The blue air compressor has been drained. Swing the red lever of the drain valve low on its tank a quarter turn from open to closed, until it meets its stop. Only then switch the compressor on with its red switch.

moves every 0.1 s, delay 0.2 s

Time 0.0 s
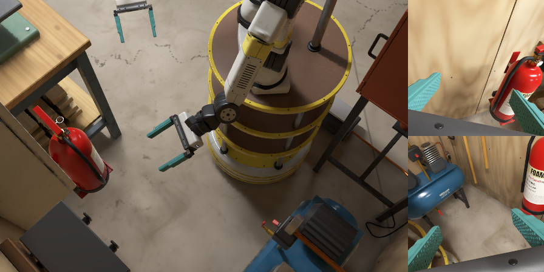C565 R436818497518559421402501478110e490720558 L461800374420550467464503593110e551701443

R501499501 L501499501
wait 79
L507508499499501496460
L513518498499502491460
L518526498499502487460
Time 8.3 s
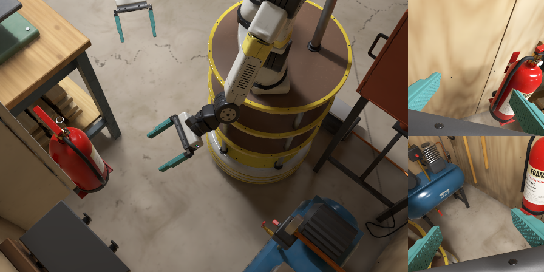C565 R436818497518559421402501478110e490720558 L462802374421551467464504593110e551701443

L522532499498503483500
L524535499497504481460
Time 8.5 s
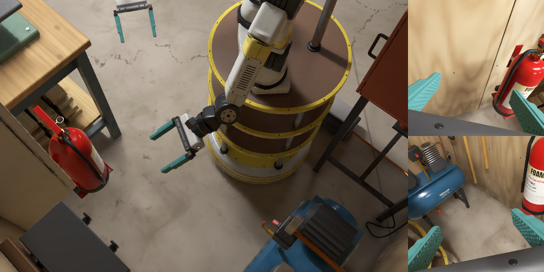C565 R436818497518559421402501478110e490720558 L464806374424556468466507594110e551701442

L525535498497503481460
L525535498498503482460
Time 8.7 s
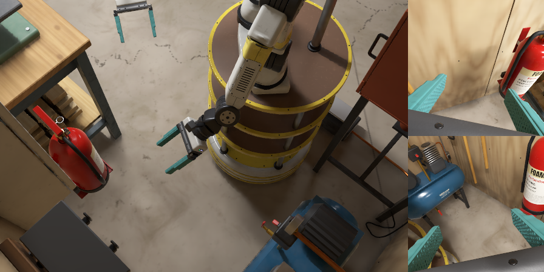C565 R436818497518559421402501478110e490720558 L470815373433568469471514595064e550702440

L526535498498503482460
L527536498497503481476
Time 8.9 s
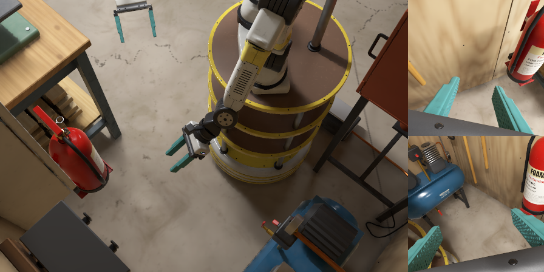C565 R436818497518559421402501478110e490720558 L476823373442576470476519595024e549703437

L527536498497503481500
L528537498497503481500
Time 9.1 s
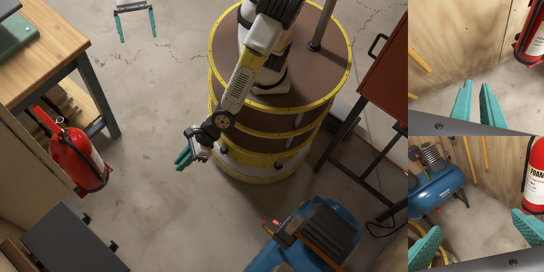C565 R436818497518559421402501478110e490720558 L480829372450581470480523595000e547704434

L530538498497504481500e489513475
L531539498497505482500e490516471
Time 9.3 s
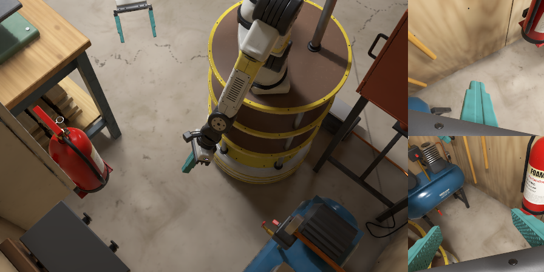C565 R436818497518559421402501478110e490720558 L487839371464588469487529595000e544706430

L533540498497504482500
L533542499497505482500
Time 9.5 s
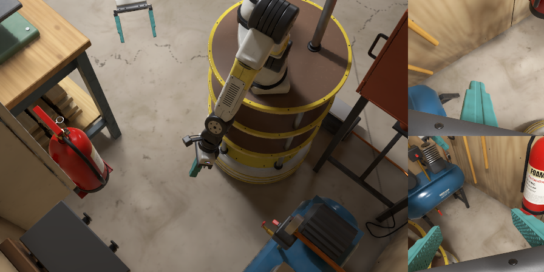C565 R436818497518559421402501478110e490720558 L492846371473591468493531595000e543710423

L534544500498506483500
L535545502499506484500
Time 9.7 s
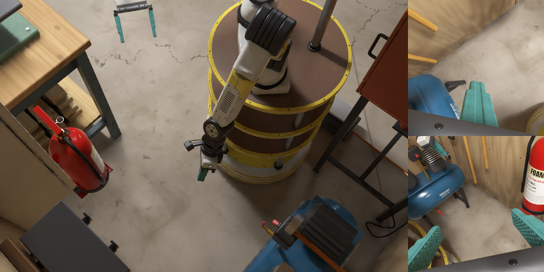C565 R436818497518559421402500478110e490720558 L499855370484593467501533594000e539714417

L535544503500506484500
L534544505500506486500
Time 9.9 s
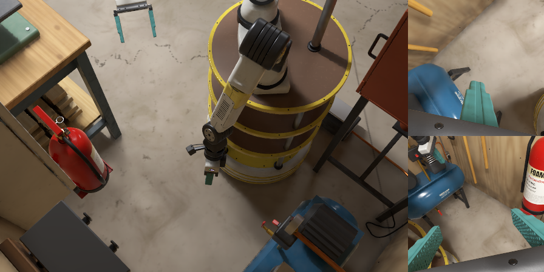C565 R436818497518559421402500478110e490720558 L507865370495594467510533594000e536720409

L534544506501506487500e488539465
L534544507502506488500
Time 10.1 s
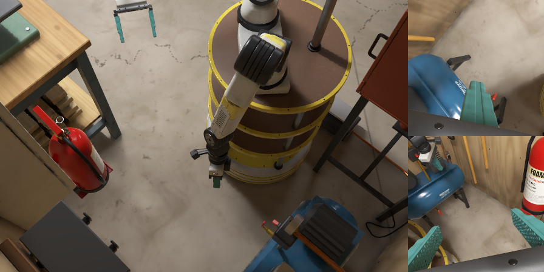C565 R436818497518559421402500478110e490720558 L514875371504594467518531593000e533728401

L533543508502507490500
L532543510503507491500
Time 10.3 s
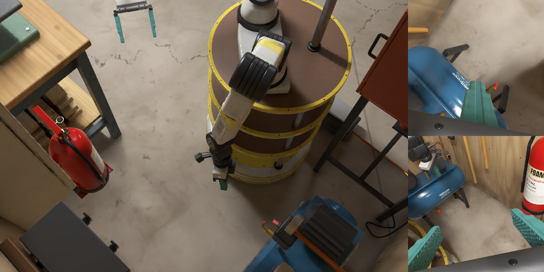C565 R436818497518559421402500478110e490720558 L523887373513594469527527592000e531737394

L531544511503506492500
L531544511503506492500
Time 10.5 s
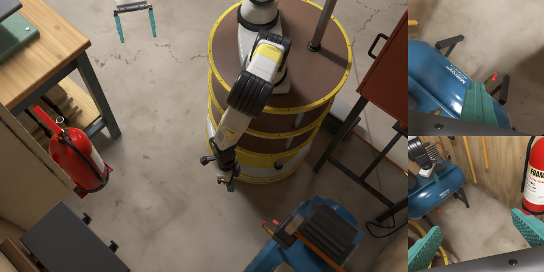C565 R436818497518559421402500478110e490720558 L530897375518594470534523591000e530747388

L532543511504506493500e502548478
L531543511504506494500
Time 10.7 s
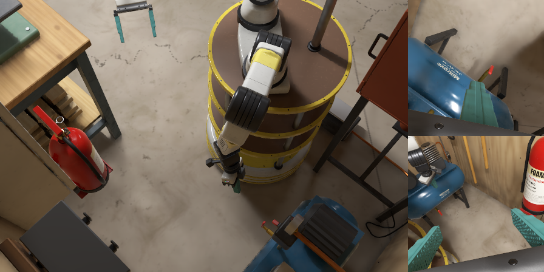C565 R436818497518559421402501478110e490720558 L535905376521593471538519590000e529757382

L530544511504506495500
L530544510504506496500
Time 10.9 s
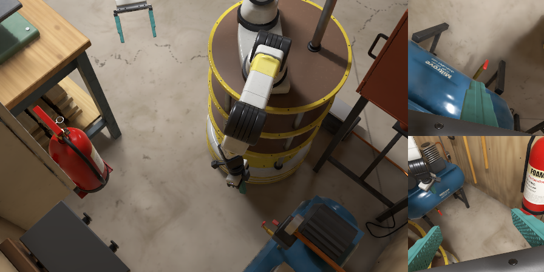C565 R436818496518559421402501478110e490720558 L542915379525593473543514589000e530768378

L530544508504506496500
L529545506503506496500
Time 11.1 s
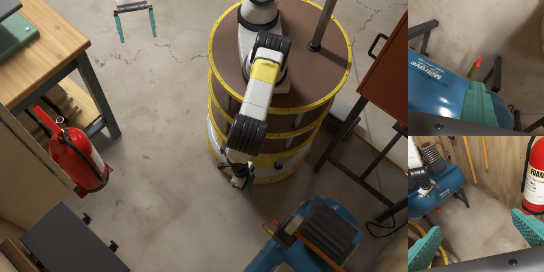C565 R436818497518559421402501478110e490720558 L548925381527593475548509587000e532779375

L527546505502507497500e512551494
L527546502502507497500e515550497
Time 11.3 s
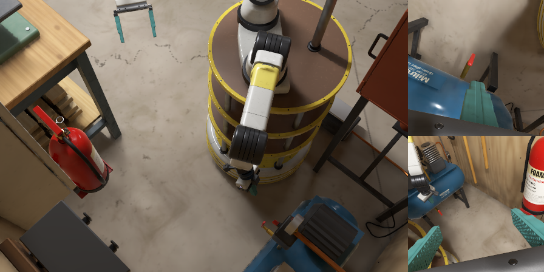C565 R436818497518559421402501478110e490720558 L555935383529593477552505585000e533791373

L525545499501507498500
L522541497500507498500
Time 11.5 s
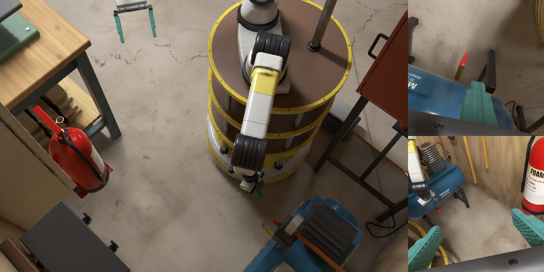C565 R436818497518559421402501478110e490720558 L561945383530592477556502582000e537802372

L517534496500507499500
L512526496499505499500
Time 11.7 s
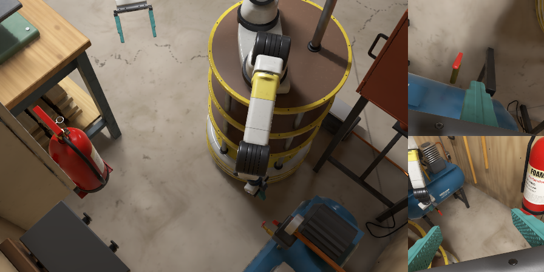C565 R436818497518559421402501478110e490720558 L566955383531592476561500579000e539812373

L508518497499504499500
L503509498
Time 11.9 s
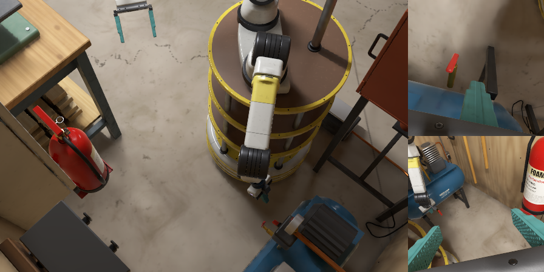C565 R436818497518559421402501478110e490720558 L570963382531592474565500576000e541818374

hold
hold
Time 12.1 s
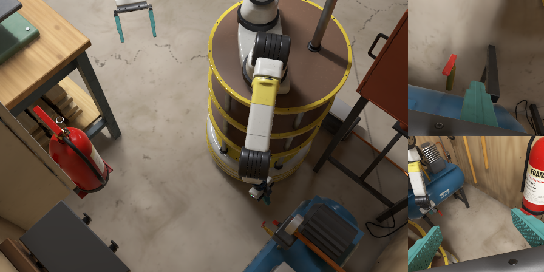C565 R436818497518559421402501478110e490720558 L571966381531591473567500574000e541821374

hold
hold
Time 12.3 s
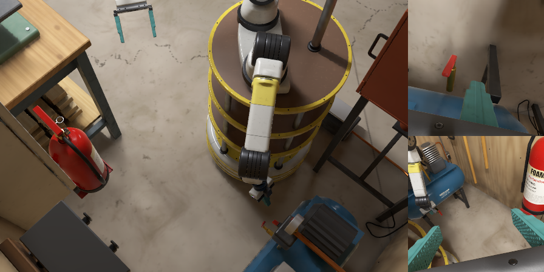C565 R436818497518559421402501478110e490720558 L571966381531591473567500574000e541821374

L501499501
hold
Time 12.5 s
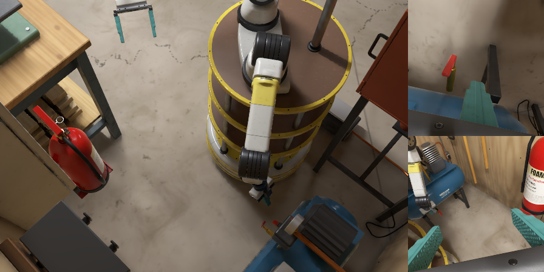C565 R436818497518559421402501478110e490720558 L571966381531591473567500575000e541821374

hold
hold
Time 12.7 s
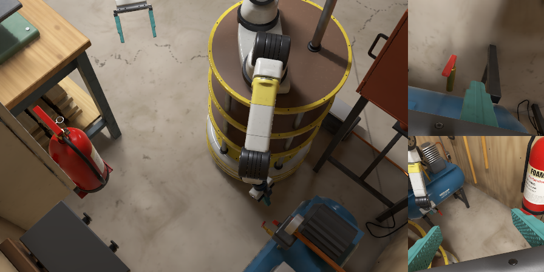C565 R436818497518559421402501478110e490720558 L571966381531591473567500575000e541821374

L502508494
L503518487
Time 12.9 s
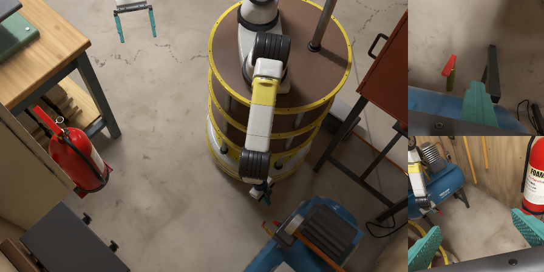C565 R436818497518559421402501478110e490720558 L571966381531591473567500575000e541821374

L504525484
L504527483
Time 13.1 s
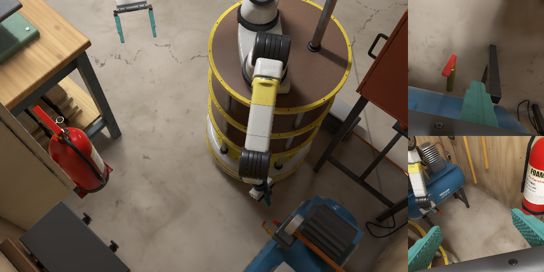C565 R436818497518559421402501478110e490720558 L571969379531591473567500575000e541824375

L503526483
L501523484
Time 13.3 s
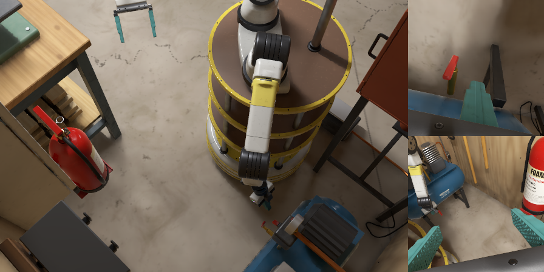C565 R436818496518559421402501478110e490720558 L572975375531591473567500575000e541829377

L497516486
L493510487
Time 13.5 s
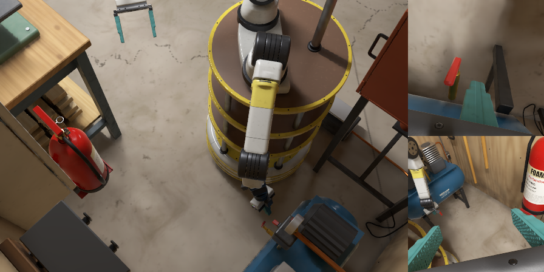C565 R436818497518559421402501478110e490720558 L573981372531591473567499575000e541833379

L490503486
L487499485
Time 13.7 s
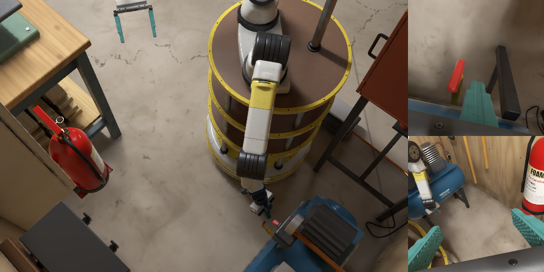C565 R436818497518559421402501478110e490720558 L572984368531591473567500575000e539836380

L486499484
L484501482
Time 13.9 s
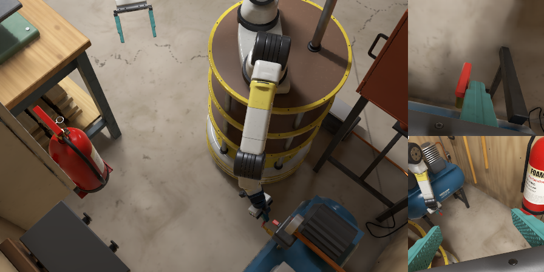C565 R436818497518559421402501478110e490720558 L570985366531591473567499575000e536835381

L485504482
L485508484
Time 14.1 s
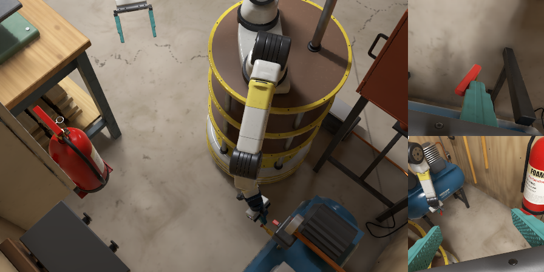C565 R436818497518559421402501478110e490720558 L567985362531591474567499575000e532836382

L488511487
L490512489
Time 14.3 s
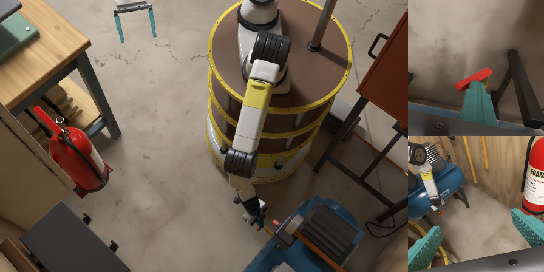C565 R436818497518559421402501478110e490720558 L563987358531591474567499575000e528838384

L494511492
L495509495
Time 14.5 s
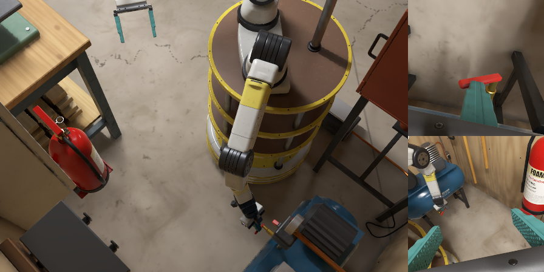C565 R436818497518559421402501478110e490720558 L560990355531591473567499575000e525842387

L497506497
L498505498
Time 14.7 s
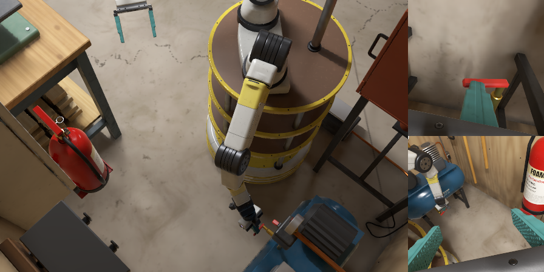C565 R436818497518559421402501478110e490720558 L559992354531591473567499575000e523845390

L499503499
L500503499
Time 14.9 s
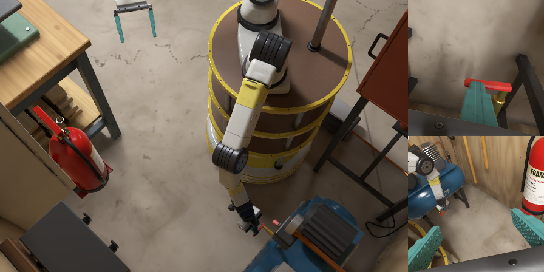C565 R436818497518559421402501478110e490720558 L559993354531591473567499575000e522847391

L500503499
L500502499
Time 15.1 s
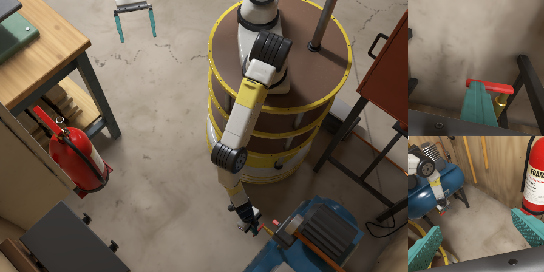C565 R436818497518559421402501478110e490720558 L558994353531591473567500575000e522848392

L500502500
L500502500
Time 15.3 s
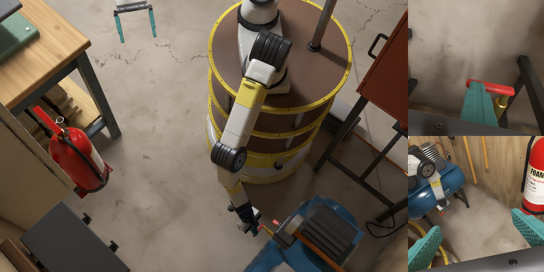C565 R436818497518559421402501478110e490720558 L558995353531591473567499575000e521849393

L500502500
hold
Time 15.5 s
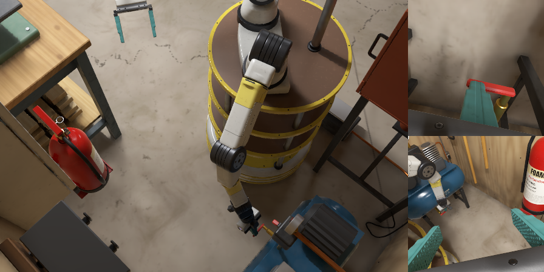C565 R436818497518559421402501478110e490720558 L558995353531591473567500575000e521850394

hold
L497491503500500500533
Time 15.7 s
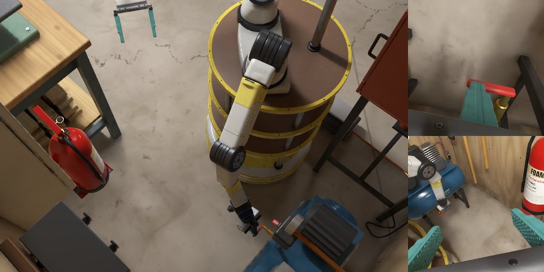C565 R436818497518559421402501478110e490720558 L558995353531591473567499575000e520850394

L493479507501500499500
L489465511501500498500
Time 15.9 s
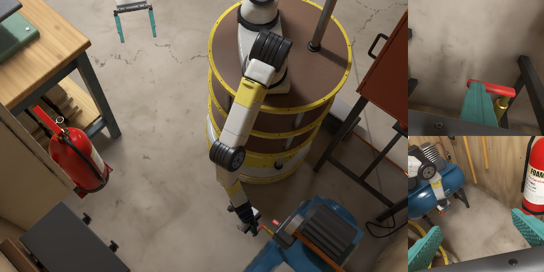C565 R436818497518559421402501478110e490720558 L558995353531591473567499575000e520848393

L486456514501499498500
L486451511501499498500
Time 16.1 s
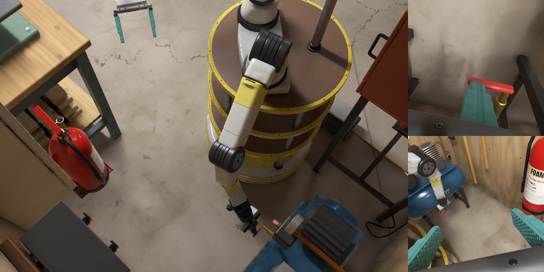C565 R436818496518559421402501478110e490720558 L556989355532591474567498574000e517840389

L488450509500500498500
L491449506500500498500
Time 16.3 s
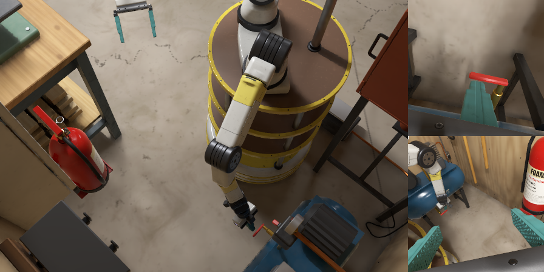C565 R436818496518559421402501478110e490720558 L552979357533591474566497575000e513829386

L493449503
L494448499500500498500e484452500
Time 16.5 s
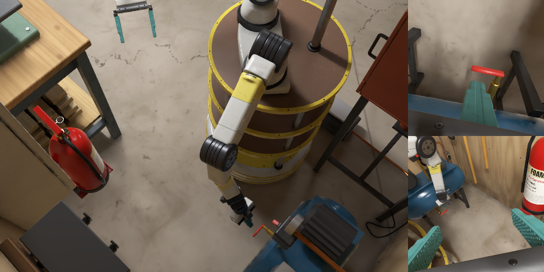C565 R436818496518559421402501478110e490720558 L549965359534590474567496575028e510818384

L496448498
L498448498500499498500
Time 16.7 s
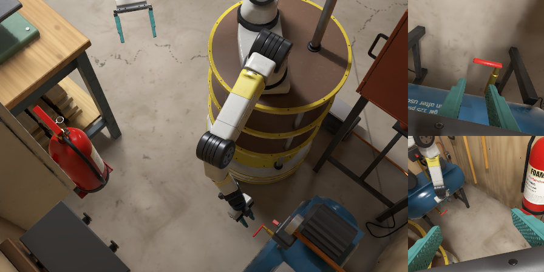C565 R436818497518559421402501478110e490720558 L548957359535590474567496575033e508807383

L500448497
L499448496
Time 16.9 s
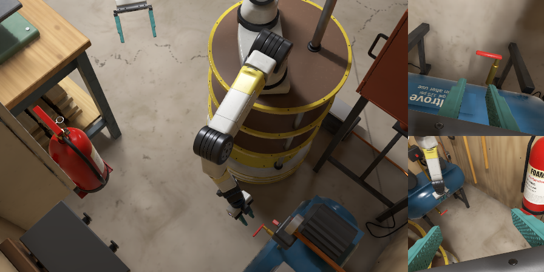C565 R436818497518559421402501478110e490720558 L547945358536590473567496574033e505796384

L501448495500500499500
L501448496499500498500
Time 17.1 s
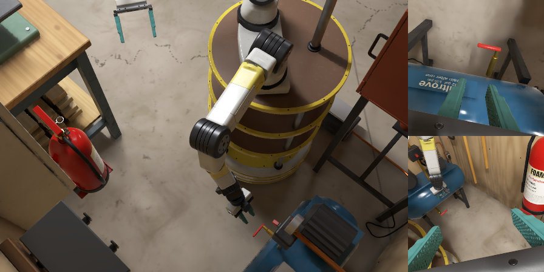C565 R436818497518559421402501478110e490720558 L546934357537589473566495575033e504785386

L500449496
L500449495
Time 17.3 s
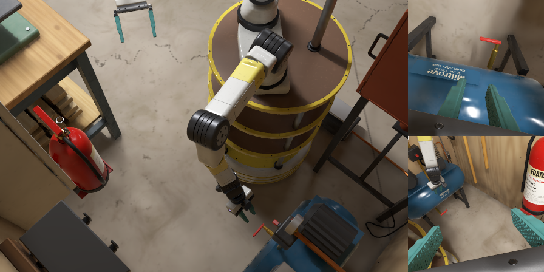C565 R436818497518559421402501478110e490720558 L546920356537589473566495575033e501775389

L502448495
L503449494500500500500
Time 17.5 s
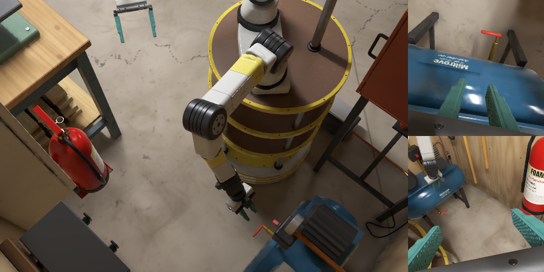C565 R436818497518559421402501478110e490720558 L546912355538588472566495575033e499766395

L503449493499500500500
L505450492
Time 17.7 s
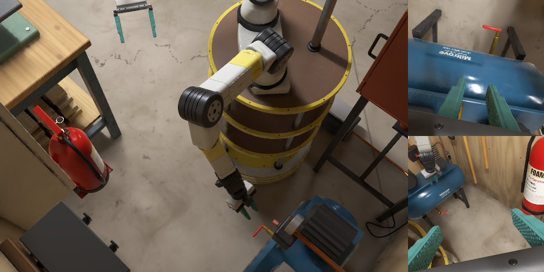C565 R436818497518559421402501478110e490720558 L546897353537589472567495574033e496758401

L506450491499500500500
L509451489498500501500
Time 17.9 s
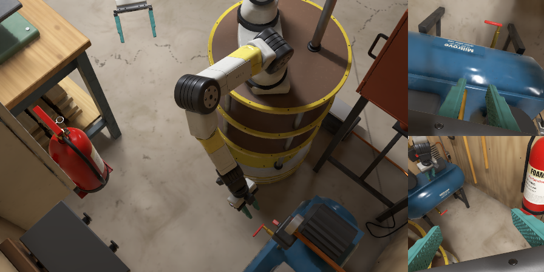C565 R436818497518559421402501478110e490720558 L546889351537589472566496575033e493752407

L511452488
L512458488499500500500
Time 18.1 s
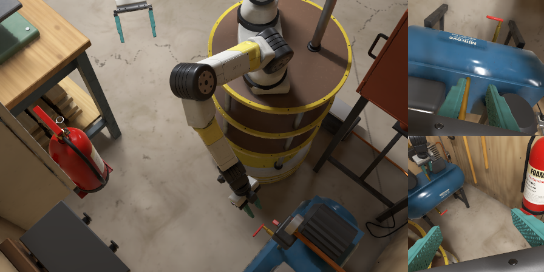C565 R436818497518559421402501478110e490720558 L548875348536589470567498575033e493746412

L511466488499501500500
L510475490
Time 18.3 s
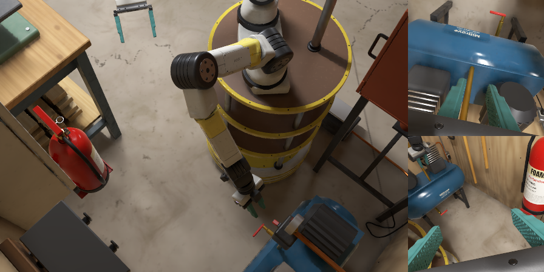C565 R436818497518559421402501478110e490720558 L550868346536589470567498575033e493741416

L508482493499500501500
L504490496e498500503
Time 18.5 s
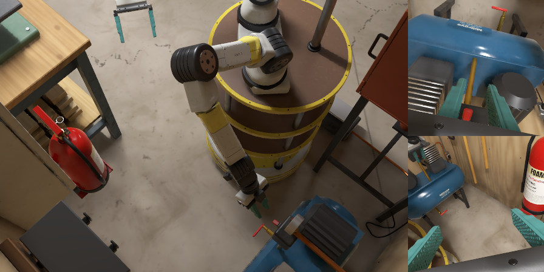C565 R436818497518559421402501478110e490720558 L552861344535588469567499574033e495739417

Le494504502
hold
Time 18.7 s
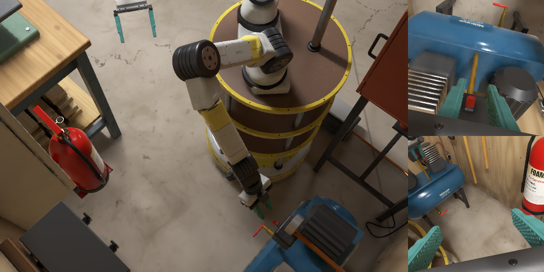C565 R436818497518559421402501478110e490720558 L553858342534589469567500574033e495738418

hold
hold
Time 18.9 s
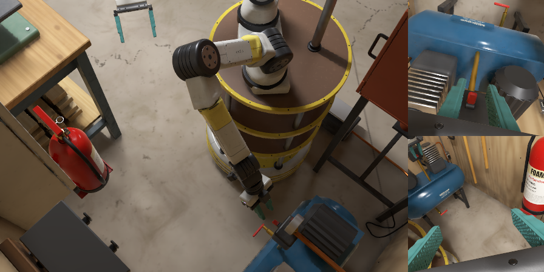C565 R436818497518559421402501478110e490720558 L553858342534588469567500574033e495738418

hold
hold
L501500501
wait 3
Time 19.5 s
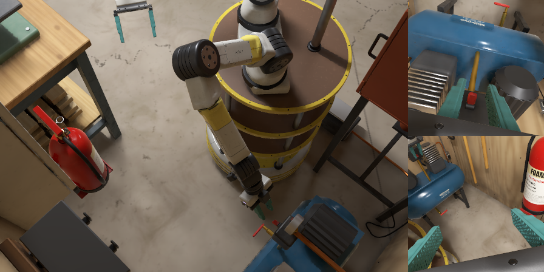C565 R436818497518559421402501478110e490720558 L553858342535588469567500574033e495738418

L507503496
L513507491
L515509488
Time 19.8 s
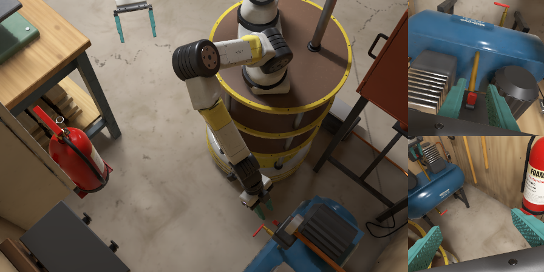C565 R436818497518559421402501478110e490720558 L554859342535588469567500574033e496739416

L513508489
L510506492
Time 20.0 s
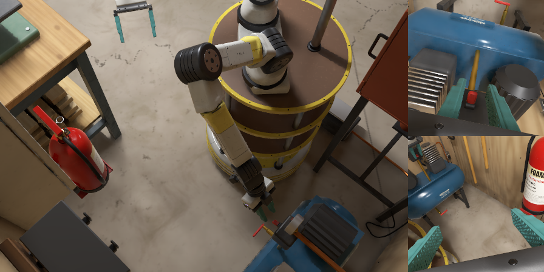C565 R436818497518559421402501478110e490720558 L557861339535588469567500574033e498740412

L507504495
L504502498
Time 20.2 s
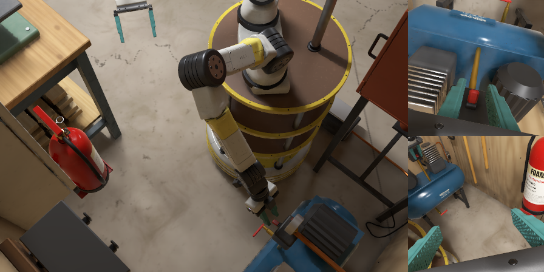C565 R436818497518559421402501478110e490720558 L559862337535588469567500574033e500741409

hold
hold
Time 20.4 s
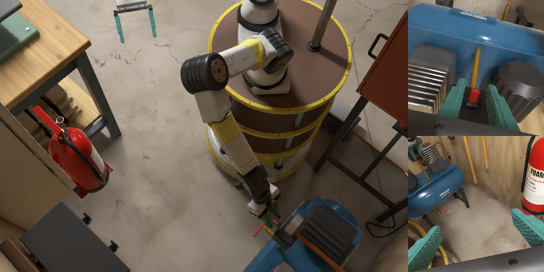C565 R436818497518559421402501478110e490720558 L560863336535588469567500574033e501741408

L501499501
L501499501500500500479
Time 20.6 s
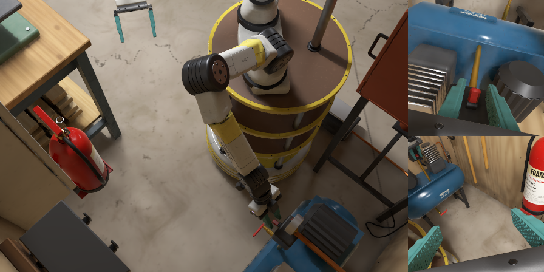C565 R436818496518559421402501478110e490720558 L560863336535588469567500574033e501741408

hold
hold
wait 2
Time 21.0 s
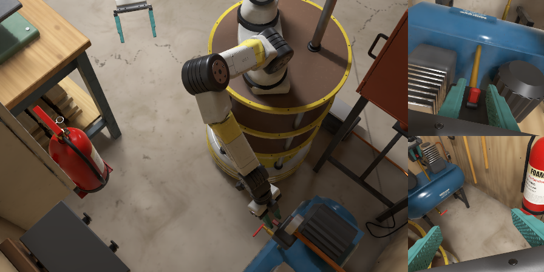C565 R436818496518559421402501478110e490720558 L560863336535588469567500574033e501741408

hold
L501498501
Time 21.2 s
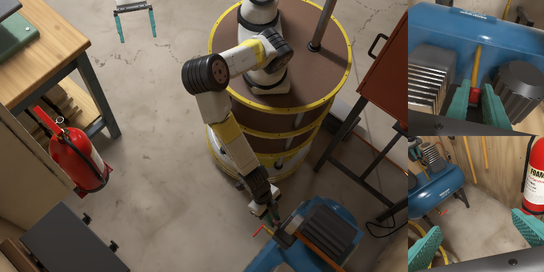C565 R436818496518559421402501478110e490720558 L560863336535588469567500574016e501741408

L501494502
L501489502500500500495
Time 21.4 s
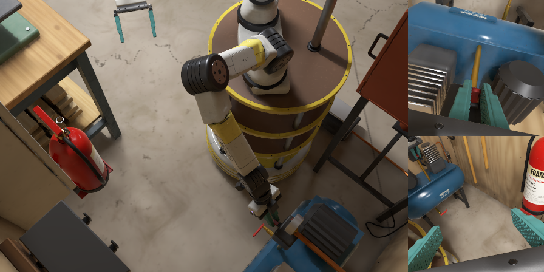C565 R436818496518559421402501478110e490720558 L560863336535588469567500574016e501741408

L501486501
L502486501
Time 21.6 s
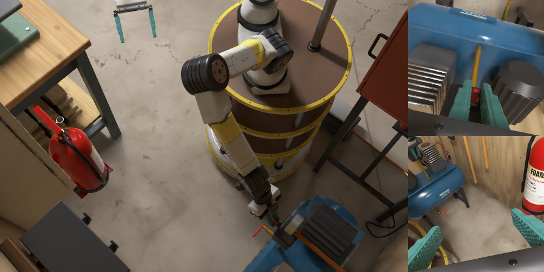C565 R436818496518559421402501478110e490720558 L560862336535589470567499574016e500741409

L502489501
hold
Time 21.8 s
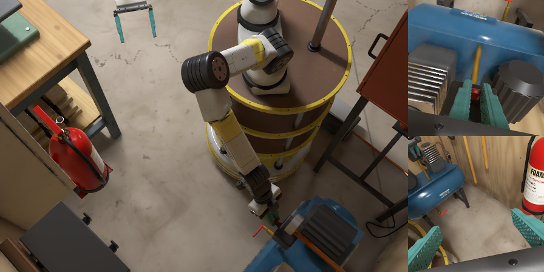C565 R436818496518559421402501478110e490720558 L560860336534589469567500574016e501739410

R501500501
hold
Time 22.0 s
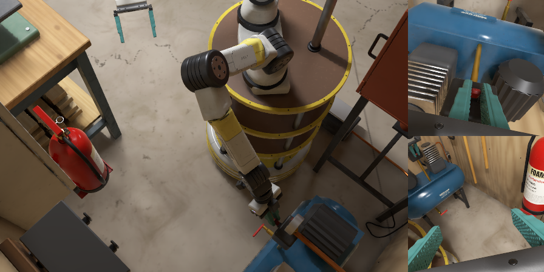C565 R436818496518559421402501478110e490720558 L560860336534589469567500574016e501739410

L502494501499500499540
R501499501 L502495501499500499540
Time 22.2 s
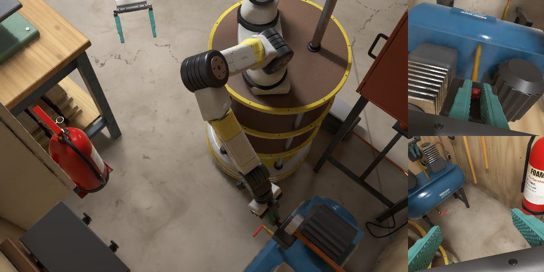C565 R436819496518559421402501478110e490720558 L560860336534589469567500574016e501739410

L502496501499500499540
L501497501499500499540
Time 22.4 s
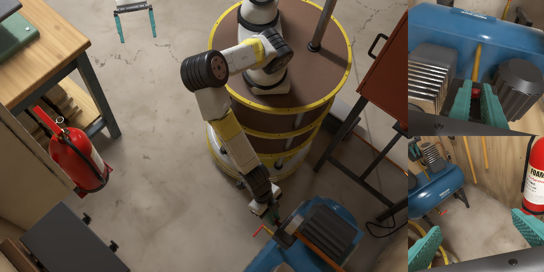C565 R436819496518559421402501478110e490720558 L560860336534589469567500574016e501739410

L501498502499500499540
L500500501500500500540
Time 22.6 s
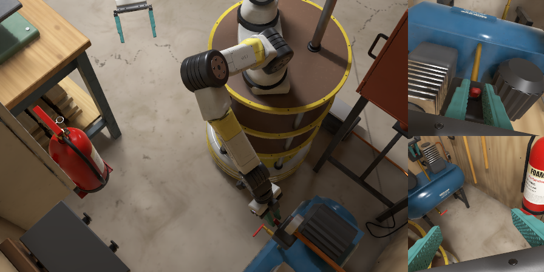C565 R436818497518559421402501478110e490720558 L561859336534589469567500574044e500739411

L501500500500500500540
L501499500500500500535
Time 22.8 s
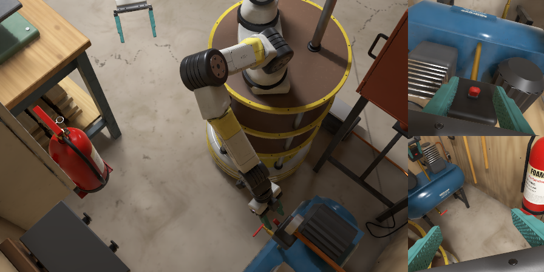C565 R436818496518559421402501478110e490720558 L560859336535589469567500574086e500739411

hold
L496497505
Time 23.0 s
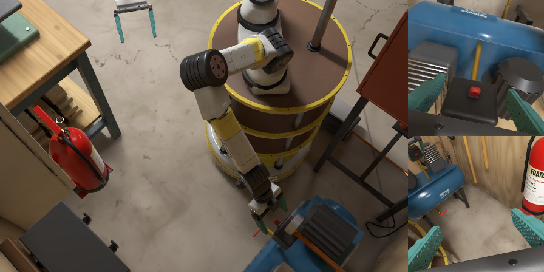C565 R436818496518559421402501478110e490720558 L561859336535588469567500574110e500740411

L490494512
L481487520
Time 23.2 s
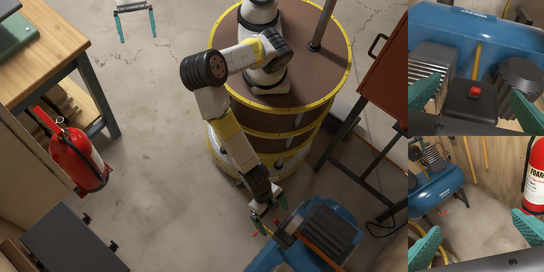C565 R436818496518559421402501478110e490720558 L560859337535589469567500574110e499739411

L472481528
L468478532
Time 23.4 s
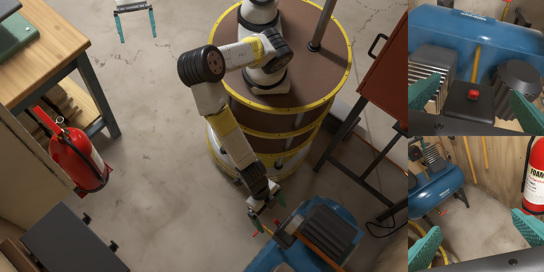C565 R436818496518559421402501478110e490720558 L555856340535589469567500574110e496738417

L468478531
L474481526
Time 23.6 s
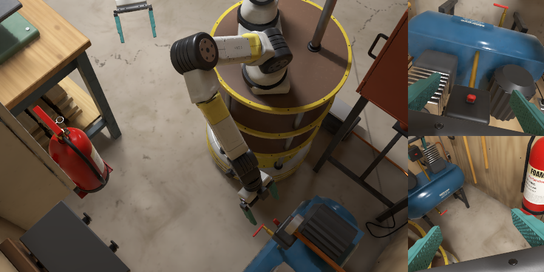C565 R436819496518559421402501478110e490720558 L546850349534588469567500574110e491735427

L481486519
L490492511
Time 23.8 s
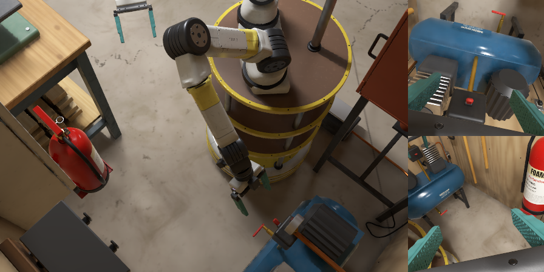C565 R436819496518559421402501478110e490720558 L541846354534588468567500574110e486734437

L497497505
hold
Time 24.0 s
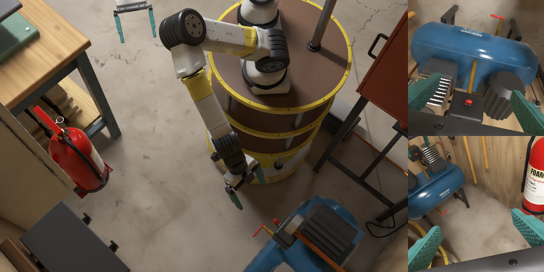C565 R436818497518559421402501478110e490720558 L539845356534588469567500574110e484734442

hold
hold
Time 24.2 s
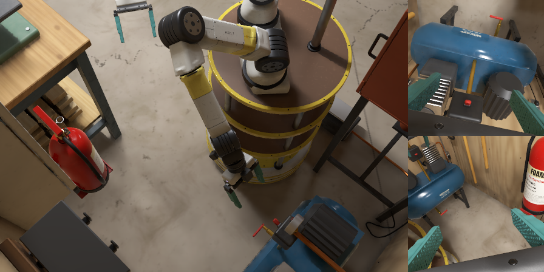C565 R436818497518559421402501478110e490720558 L539845356535588469567500574110e484735442

hold
hold
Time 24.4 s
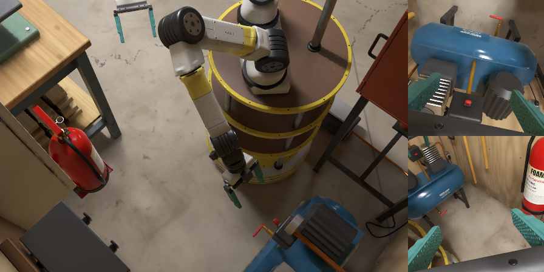C565 R436818497518559421402501478110e490720558 L539845356535588469567500574110e484735442

hold
hold
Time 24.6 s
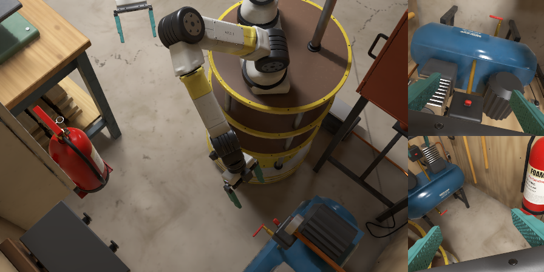C565 R436818497518559421402501478110e490720558 L539845356535588469567500574110e484735442

hold
hold
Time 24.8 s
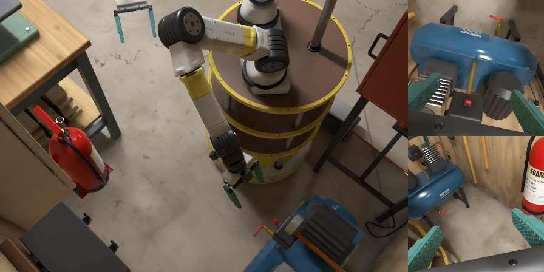C565 R436818497518559421402501478110e490720558 L539845356535588469567500574110e484735442

hold
hold
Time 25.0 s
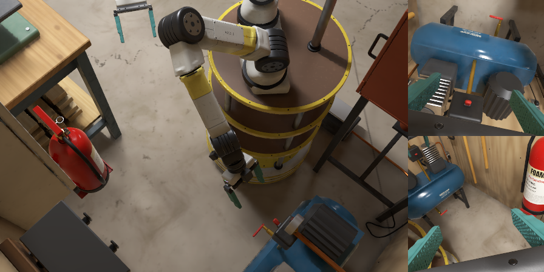C565 R436818497518559421402501478110e490720558 L539845356535588469567500574110e484735442

hold
hold
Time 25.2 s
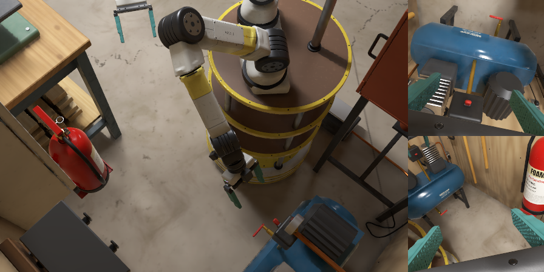C565 R436818497518559421402501478110e490720558 L539845356535588469567500574110e484735442

hold
hold
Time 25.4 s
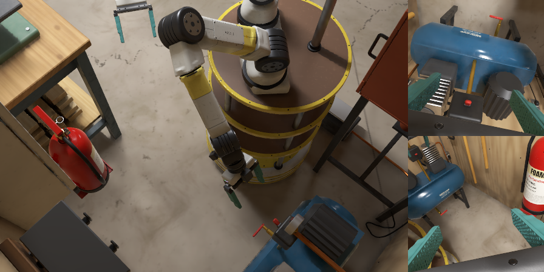C565 R436818497518559421402501478110e490720558 L539845356535588469567500574110e484735442

hold
hold
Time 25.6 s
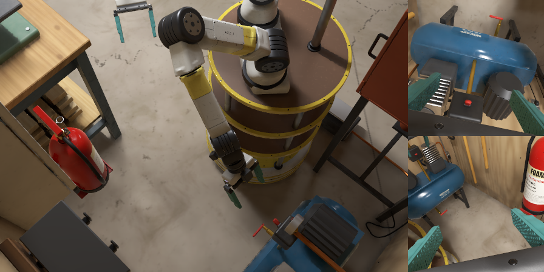C565 R436818497518559421402501478110e490720558 L539845356535588469567500574110e484735442

hold
hold
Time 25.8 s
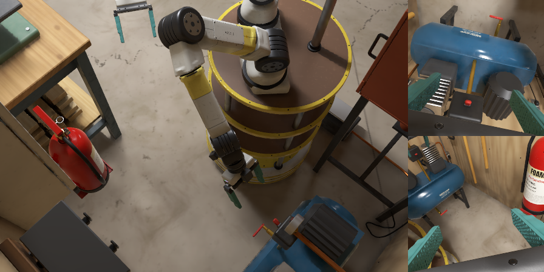C565 R436818497518559421402501478110e490720558 L539845356535588469567500574110e484735442

hold
hold
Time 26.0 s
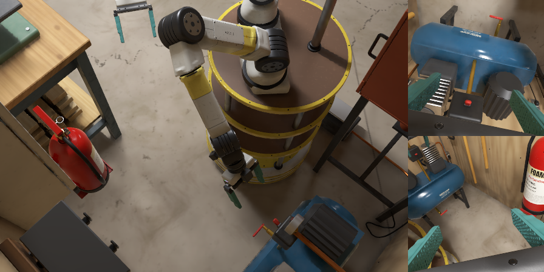C565 R436818497518559421402501478110e490720558 L539845356535588469567500574110e484735442

done
